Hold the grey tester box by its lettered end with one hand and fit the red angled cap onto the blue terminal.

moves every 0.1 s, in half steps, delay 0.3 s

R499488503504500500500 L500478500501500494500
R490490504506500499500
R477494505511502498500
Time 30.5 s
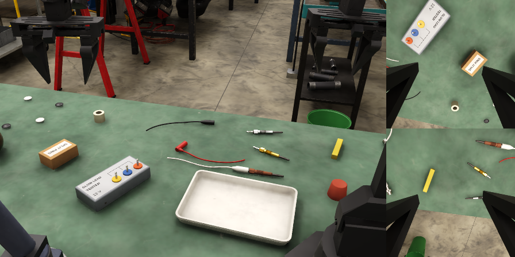C531 R570576425500600498401500511066 L443574412498600499401498511066

R449502506518506496500 L500478500
R416510505526508493497
R388516506535508492500
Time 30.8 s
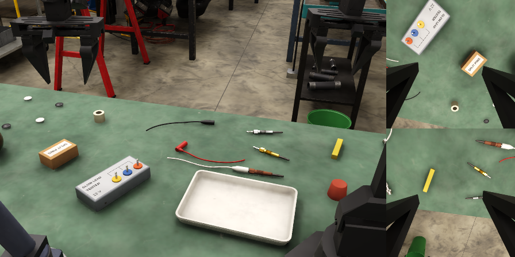C531 R570576426500600499401500512066 L442574411498600499401498511066

R371526505540508492497
R362532506541508491500
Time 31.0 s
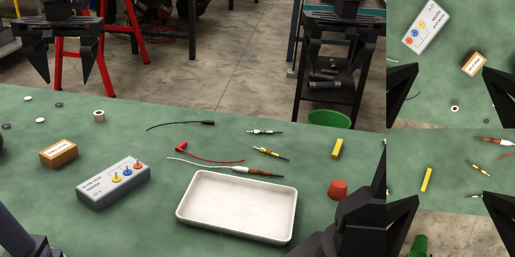C531 R565578426502600503401501515063 L442574411498600499401498511066

R362538509541508491497
R361540512541508491500
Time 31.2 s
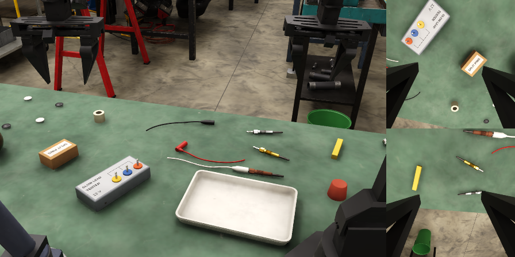C531 R556580427505599512402502519060 L442574411498600499401498511066

R362544513541508491497
R365550514540508489500
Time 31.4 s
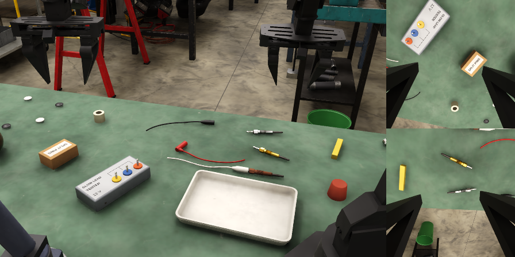C531 R545584427508597521403503523057 L442574411498600499401498511066

R368560515538508488497
R371562512538506488500
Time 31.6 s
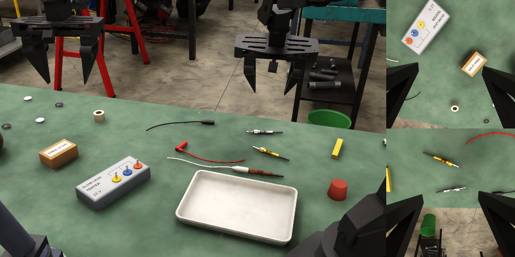C531 R532589428512593534404502528054 L442574411498600499401498511066

R373562511536506489497
R375564512536506489500
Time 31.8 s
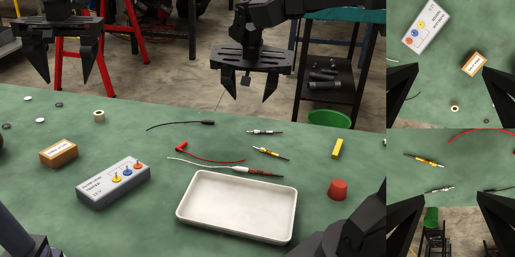C531 R524593429516590540405502531051 L442574411498600499401498511066

R375566512536506489497
R380562516535506492500
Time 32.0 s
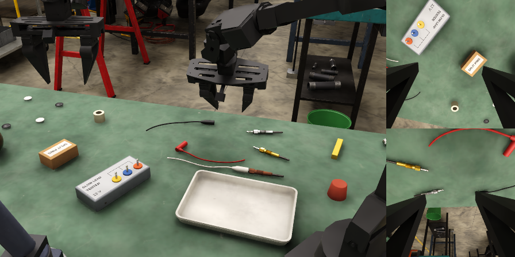C531 R514599430520586548406502535048 L442574411498600499401498511066

R394560515531504493497
R419548513523502495500
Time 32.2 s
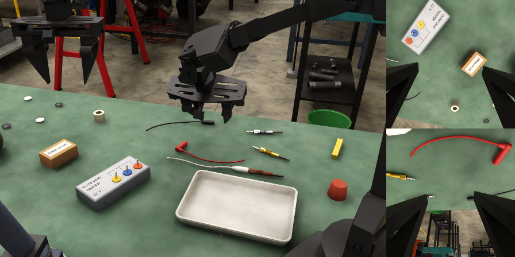C531 R506605430524581554408502538045 L442574411498600499401498511066

R446532512518502498497
R467514511
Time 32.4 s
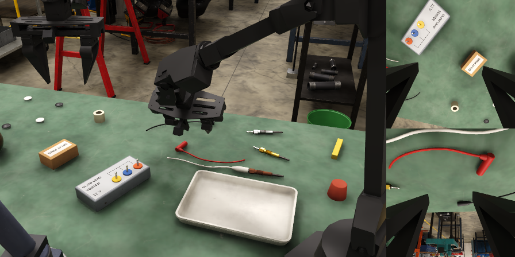C531 R497611430527576559408502540042 L442574411498600499401498511066

R480500510508500502497
hold
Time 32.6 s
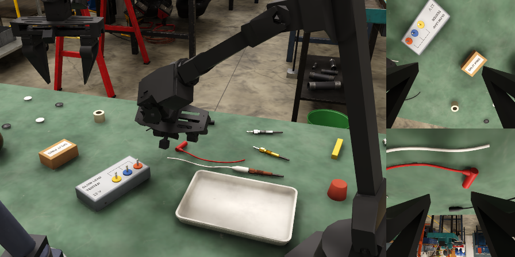C531 R493616431529573562409502541039 L442574411498600499401498511066

hold
hold
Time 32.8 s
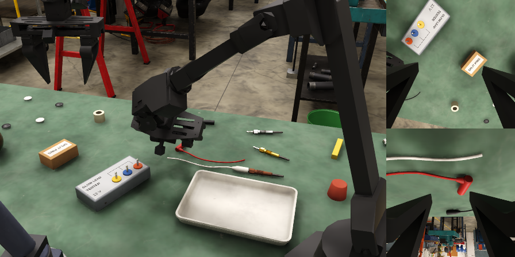C531 R492618431530571563409501541036 L442574411498600499401498511066

R490486514503502505500
R493486523
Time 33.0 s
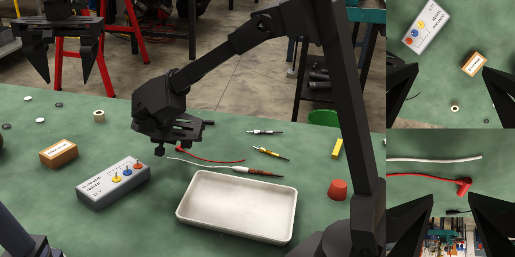C531 R492618431530571564409502541036 L442574411498600499401498511066

R493488538501506506497
R496490550
R497496556503508505500
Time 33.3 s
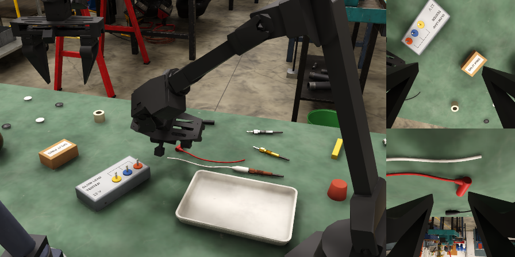C531 R491618432530571564409501541035 L442574411498600499401498511066

R497502552
R497512540
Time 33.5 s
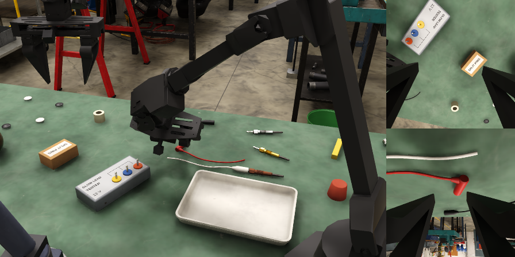C531 R492618435530572563410501543033 L442574411498600499401498511066

R496518528503502505500
R496516519
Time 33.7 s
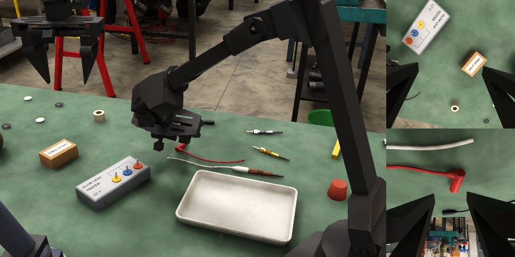C531 R492619438531572562410501544033 L442574411498600499401498511066

R492508514
R494498513
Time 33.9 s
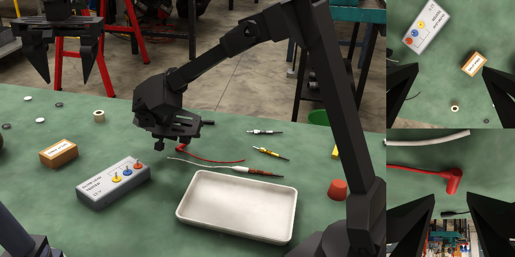C531 R492622439532572562410501545033 L442574411498600499401498511066

hold
R496490512504502502467
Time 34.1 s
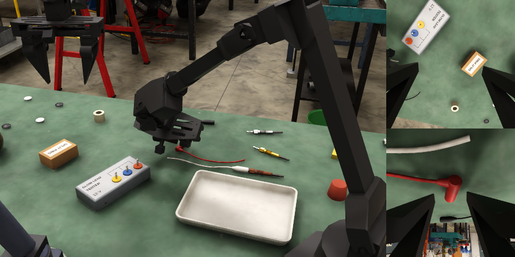C531 R492624440531572562411500545033 L442574411498600499401498511066

hold
R497490511504502502500
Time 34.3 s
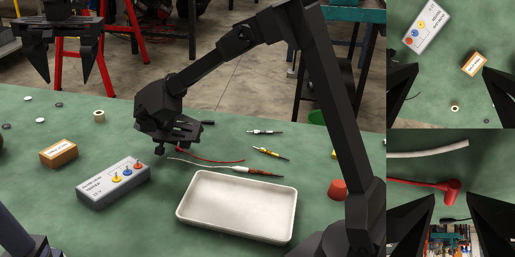C531 R492624440531572562411500545033 L442574411498600499401498511066

hold
hold
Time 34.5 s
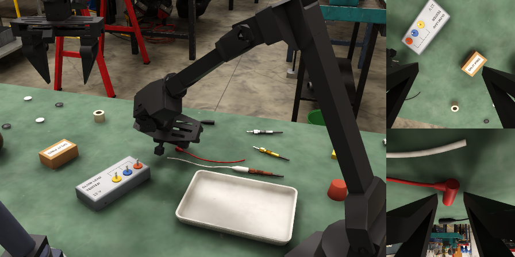C531 R491624440531572562411500545018 L442574411498600499401498511066

hold
hold
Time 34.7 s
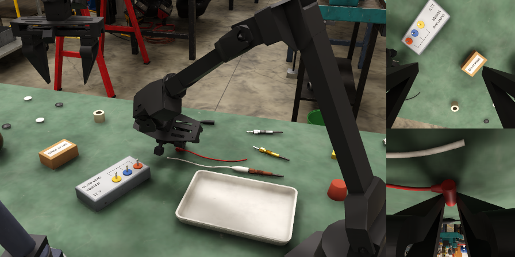C531 R491624440531572562411500545011 L442574411498600499401498511066

hold
R498476508500502504500
R497460507496502505500
R495430508489502509500
R492400505483502515500
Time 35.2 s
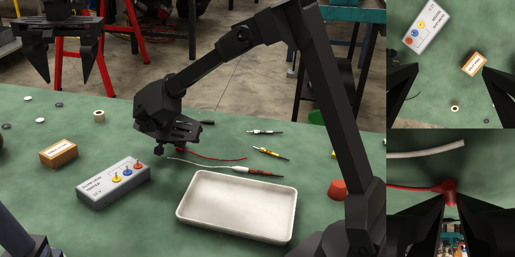C531 R491624440531572562411500545011 L442574411498600499401498511066

R486380504482504523500
R482382495476506529500
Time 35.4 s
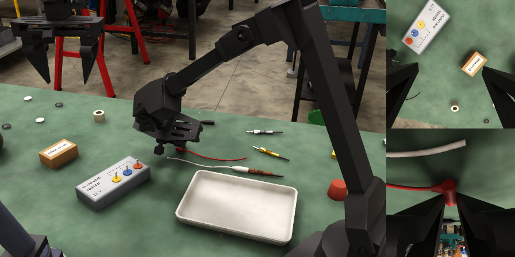C531 R492624439532574559411503545011 L442574411498600499401498511066

R477402482472510534500
R471420473467510537500
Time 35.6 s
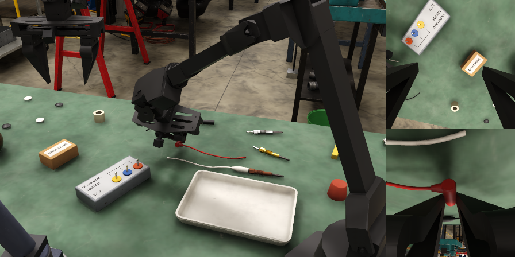C531 R491617439530579554410503544011 L442574411498600499401498511066

R465432467465512538500
R464440466465512538500
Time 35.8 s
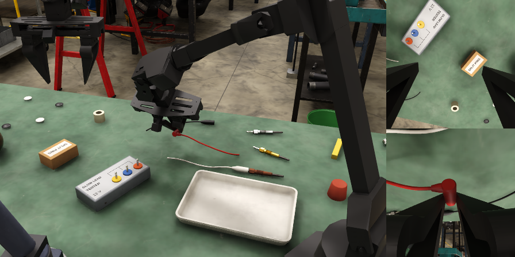C531 R490612437525585546411502546011 L442574411498600499401498511066

R463442464465512538500
R463446464465510538500
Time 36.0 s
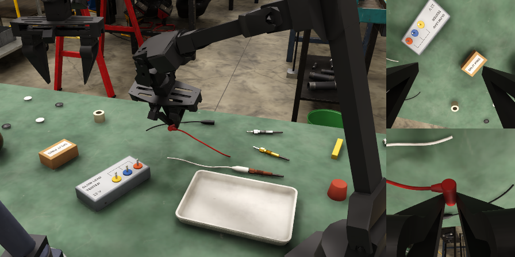C531 R488609434519591536412500548011 L442574411498600499401498511066

R463446464463510539500 L501482497502504492500
R463448464463510539500 L501488494499508487497
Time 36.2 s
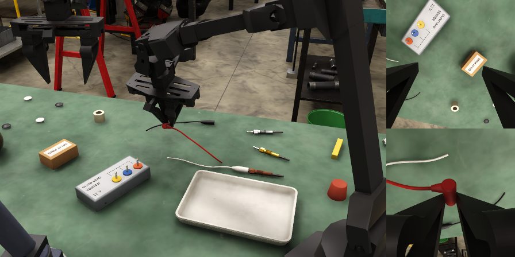C531 R486608430513596524414499551011 L442574411498600499401498511066

R463450464463512539500 L503498486497516481500
R463454464465512538500 L502500480494524471500
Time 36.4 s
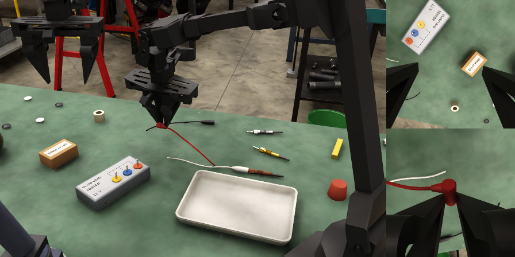C531 R483606426503599510416498554011 L443575411498600499401498512066

R463458464465512538500 L503508475492530465497
R463462464465510538500 L505518473491532463500
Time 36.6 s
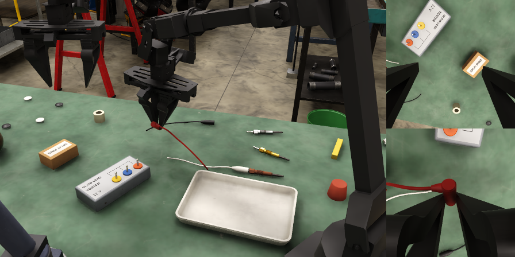C531 R481606423497600501417497556011 L443577411500600497401500515063

R463466464465510538500 L505526473490532461497
R465474463462510538500 L507534474490532461500
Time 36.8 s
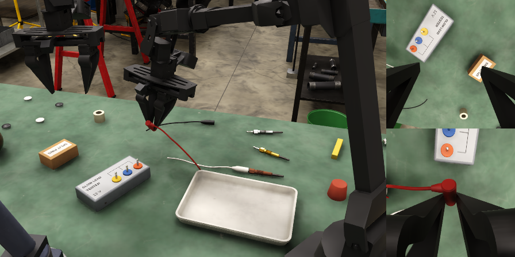C531 R479605419489599490419497559011 L444579408506600494403507523060

R468484461461510536500 L507540474489532460497
R470494460457510534500 L506548475489532460500
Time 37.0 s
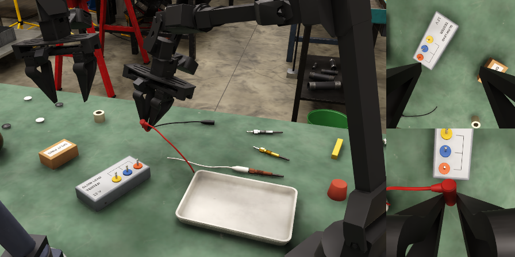C531 R475603416477595478422495562011 L444585405515598489408518534057

R473500460457510534500 L506558475489530460497
R473504460457510534500 L507564474488530462500
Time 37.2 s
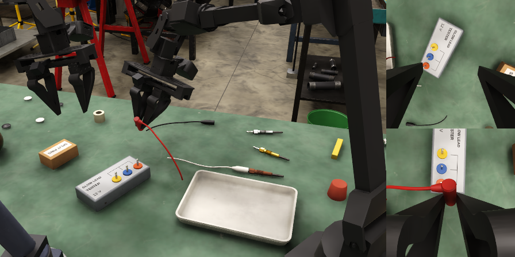C531 R473602413470591471423494564011 L445589404521597485412525541054

R475508464463510531500 L508564476490526466497
R476510470467510526500 L511560479491520470500
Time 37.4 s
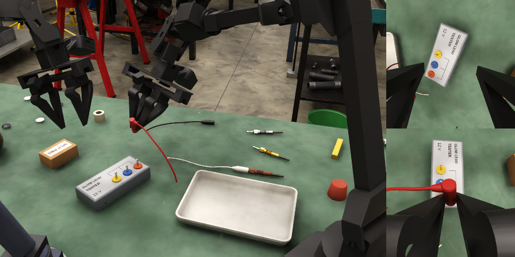C531 R470603409460582460426496567011 L445598401529593477421537550051

R481510477475508520500 L509552487493512478497
R487508487482504513500 L507540496
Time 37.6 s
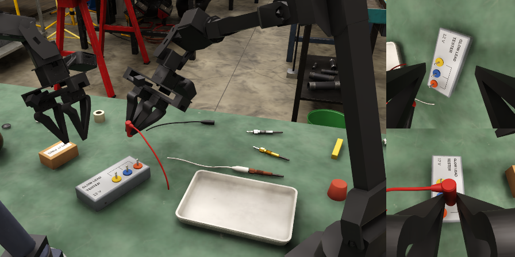C531 R469604406454576454427497568011 L446602399534590473427543554048

R494502494 L504520502497500492497
R497496499496502505500 L503504505500500496500
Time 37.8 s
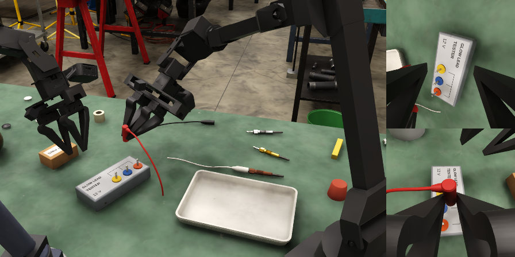C531 R467605404449570449428499570011 L446607397538587470433548557045

L503496505501500497497
hold
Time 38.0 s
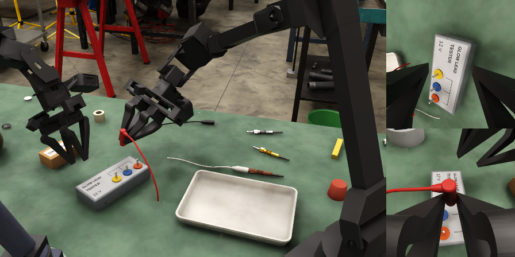C531 R466607403448567447429500570011 L446610396539587469434550557042

L503492505501500497497
L503490505
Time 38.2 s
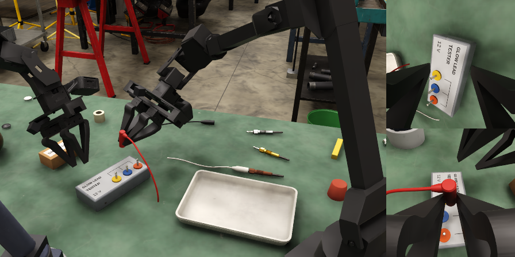C531 R466607403447566446429500570011 L446611396539586468435550557039

R499492503 L505492504502500496497
R499494498500498500500 L506498499503504498500
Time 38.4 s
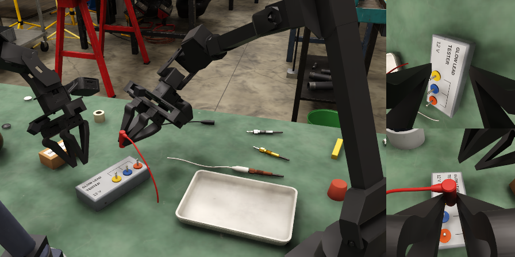C531 R466607403447566446429500570011 L446611396539587468435550557036

R500500496498494497500 L510510496505510497500
R502506492496492490500 L514526491508514497500
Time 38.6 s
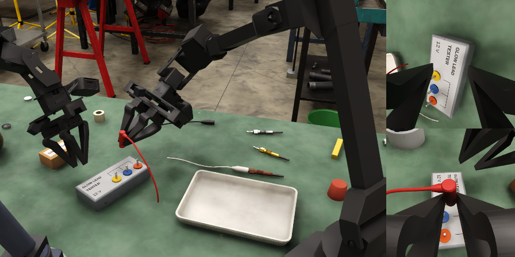C531 R466607402447566446429500570011 L446611396539587468435550557033

R502508492495490489500 L519534488511516498500
R499508494497490488500 L520538487511516498500
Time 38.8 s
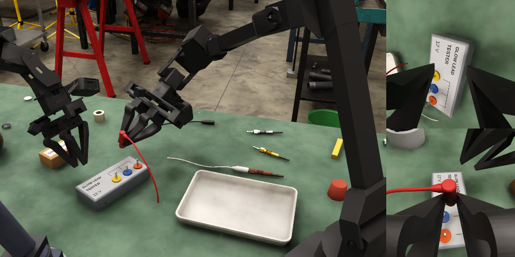C531 R467608402448566445428502570011 L446613397538587468435549558033

R498508497496490490500 L519536488508514497497
R497506499499492494500 L514528489506512499500
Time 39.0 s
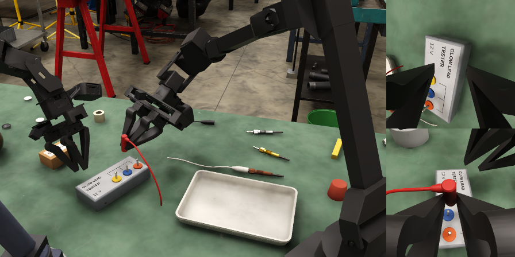C531 R468610401453567442427507568011 L447618396536588469437547562033

R496504500 L512520490
R494504501 L510512489502506499500
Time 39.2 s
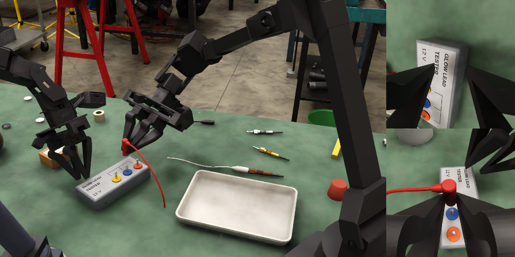C531 R468612401457568440425511566011 L447622395534589469439546565030

R493500500 L509512487502506499497
R491498501 L506514487
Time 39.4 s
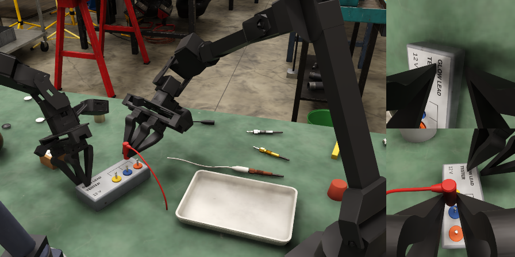C531 R469613401459568439425512565011 L447623395534589469440546566030

R492496498 L503514489501504502497
hold
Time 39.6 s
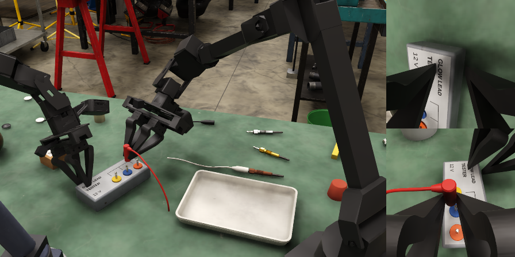C531 R469614401459568439425513565011 L448623394534589469441546566027

L501516490502504503497
R493492497
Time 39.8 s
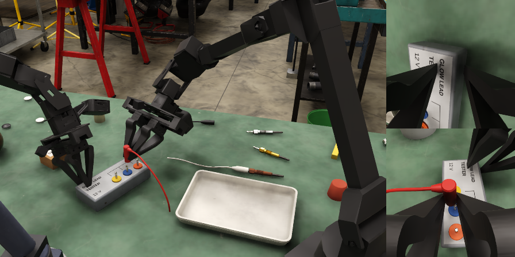C531 R469614401459568439425512565011 L448622394534589469441546566025

hold
hold
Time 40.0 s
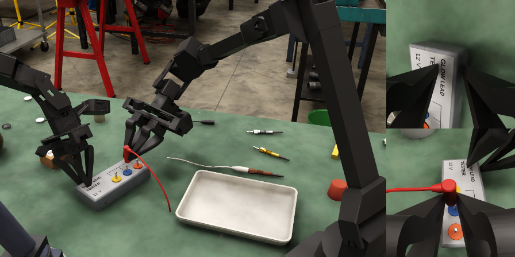C531 R469614401459568440425512565011 L448622394534589469441546566024

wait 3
R493492500
R491494501502498503500
R489498502
R488500503
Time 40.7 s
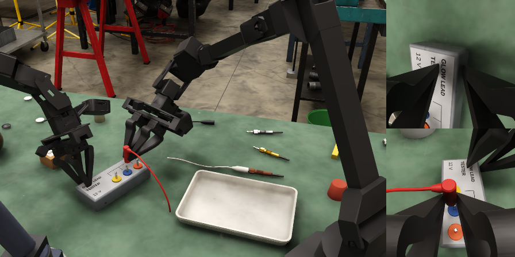C531 R469614401459568440425512565011 L448622394534589469441546566024

R488502503
R489504502 L501516490
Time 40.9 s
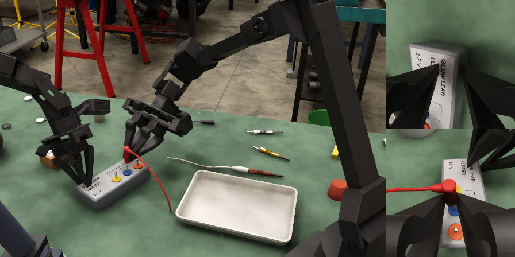C531 R469615401459568439425512565011 L448622394534589469441546566024

R492508505503500505500
R497512507503502505500
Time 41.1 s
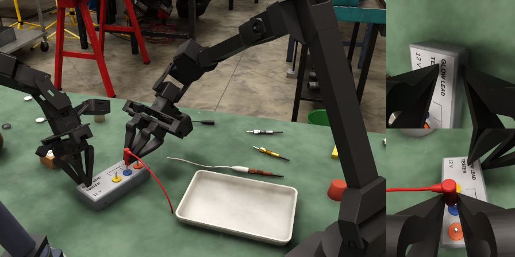C531 R469617401459568439425513565011 L448622394534589469441546566024

R500516507
R501514506
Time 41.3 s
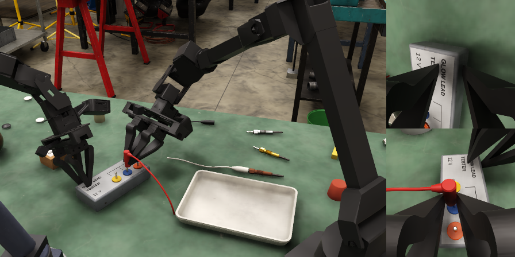C531 R468617401459568439425512564011 L448622394534589469441546566024

R504508507
hold
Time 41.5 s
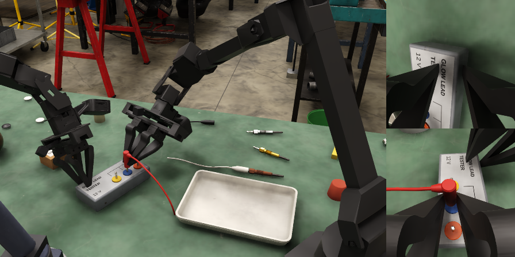C531 R468618401458568440425511565011 L448622394534589469441546566024

hold
hold
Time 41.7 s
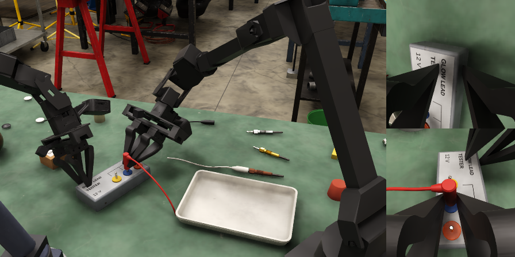C531 R468619401458568440425510565011 L448622394534589469441546566024

hold
R504508507502502499500
R507512507
R510520508501502497500
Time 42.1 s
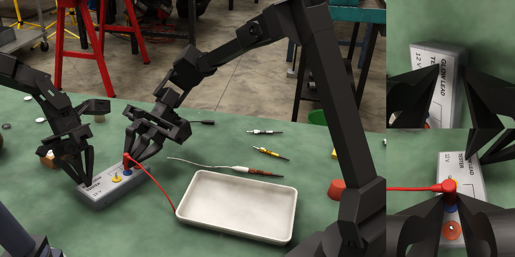C531 R468619401457568440425510565011 L448622394534589469441546566024

R511528507502502496500
R514536508501502494500
R517544508503502493500
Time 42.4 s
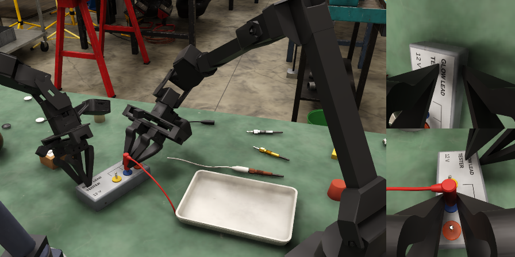C531 R468619401457568440425511565011 L448622394534589469441546566024

R518546510
R520548509504502491500
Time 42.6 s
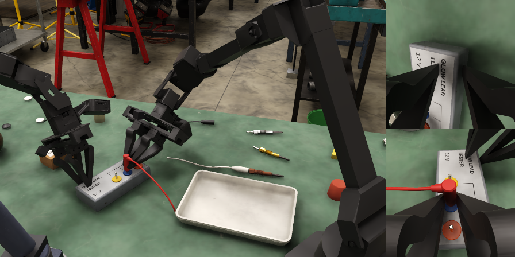C531 R468620401457567440425511565011 L448622394534589469441546566024

hold
R519540512
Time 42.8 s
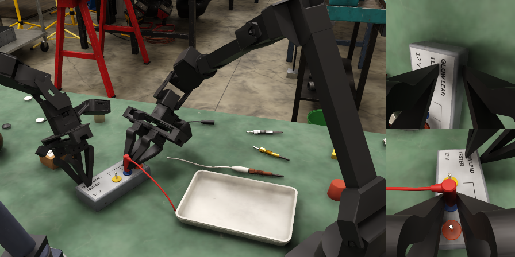C531 R468620401457567439425510565011 L448622394534589469441546566024

R516534511505502492500
R514524510504502495500
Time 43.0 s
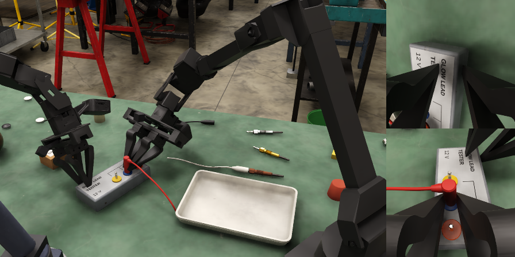C531 R468621401457567440425510565011 L448622394534589469441546566024

R507504512506502499500
R503486512507502503500
R501476513508502505500
R499468513
R497466514
hold
R498466515507502507500
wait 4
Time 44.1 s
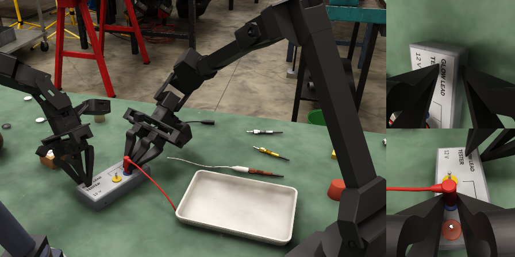C531 R468621401457567440425510565011 L448622394534589469441546566024

R498466515507502507518
hold
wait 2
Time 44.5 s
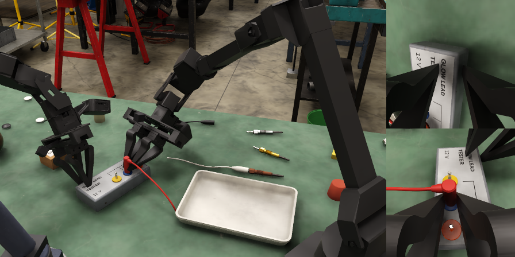C531 R468621401457567440425510565016 L448622394534589469441546566024

R497466511506500506500 L502508492501502502512
R500464514 L504488500501502497500
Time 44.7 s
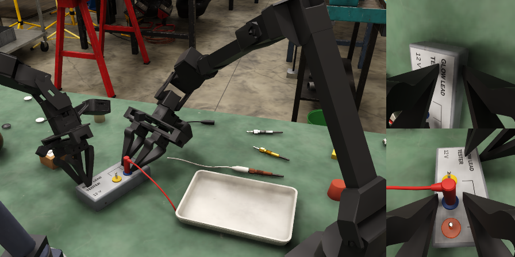C531 R468620402457567440425510565029 L448622394534589469441546566024

R504458518 L508466502501500494500
R508446528508502505500 L507448503
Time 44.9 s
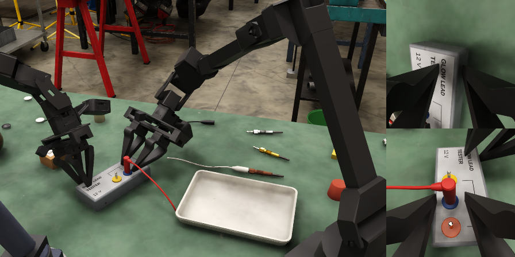C531 R468620402457567440425510565029 L448623394534589469441546567030

R512430538 L505426508
R515408543 L502392515
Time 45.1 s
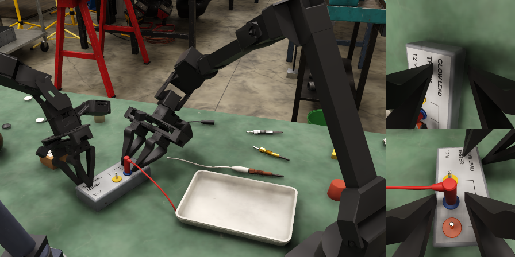C531 R469620401457567439425510565029 L448623394533589469441545567036

R517390542 L499366522
R518370536 L495352527
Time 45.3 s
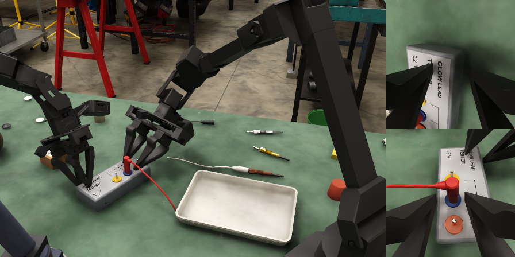C531 R470618403457567440425511565029 L447622394532589468441545567036

R516364530 L493356526
R510378524 L492376521
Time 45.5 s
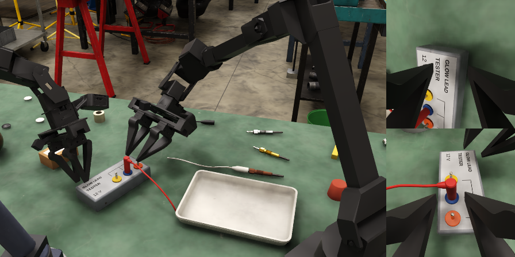C531 R471613405457567440425511565029 L446615394532589468441545567036

R506402517 L496400517
R501430513 L499428513
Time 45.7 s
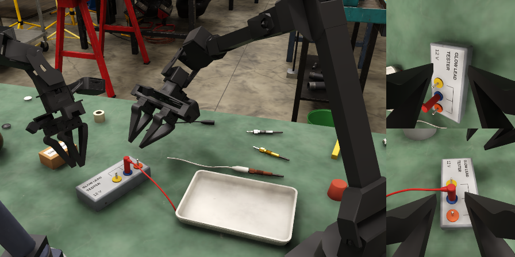C531 R473605407457567440425511565029 L445607396532589468441545567036

hold
hold
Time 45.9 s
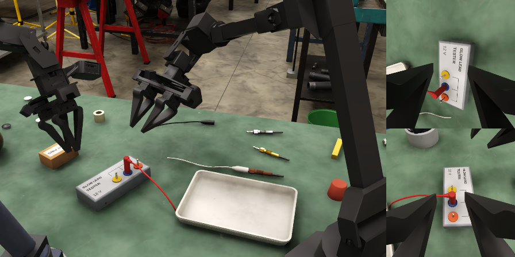C531 R474599408457567440425510565029 L444601396532589468441545567036

hold
L508460509
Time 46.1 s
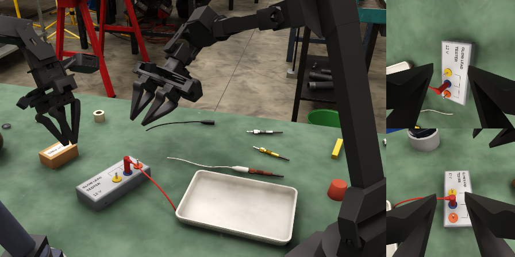C531 R474597408457567440425510565029 L444599397532589468441545567036

hold
hold
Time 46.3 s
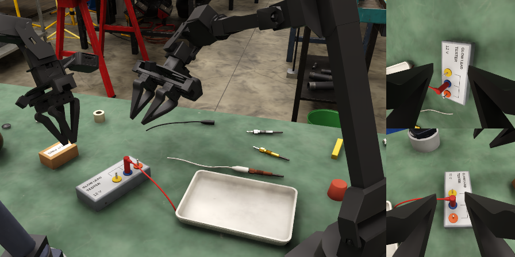C531 R474597408457567440425510565029 L444599397532589468441545567036

L508460509
hold
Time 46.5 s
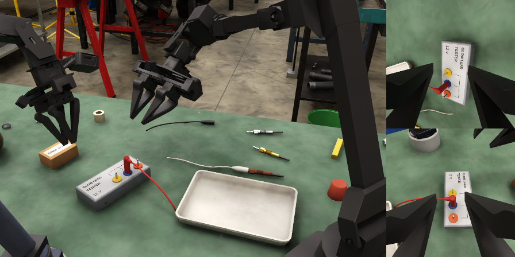C531 R474597408457567440425510565029 L444599397532589468441545567036

hold
hold
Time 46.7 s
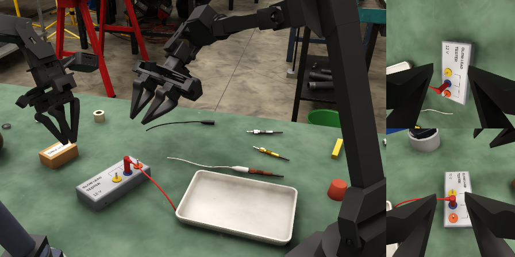C531 R474597408457567440425510565029 L444599397532589468441545567036

hold
hold
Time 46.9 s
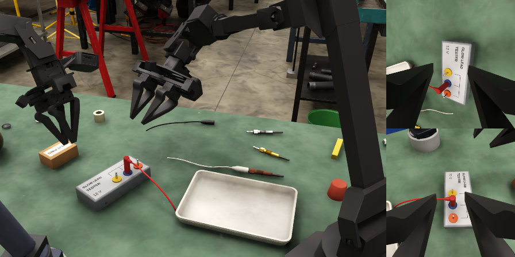C531 R474597408457567440425510565029 L444599397532589468441545567036

hold
hold
R499466510
done
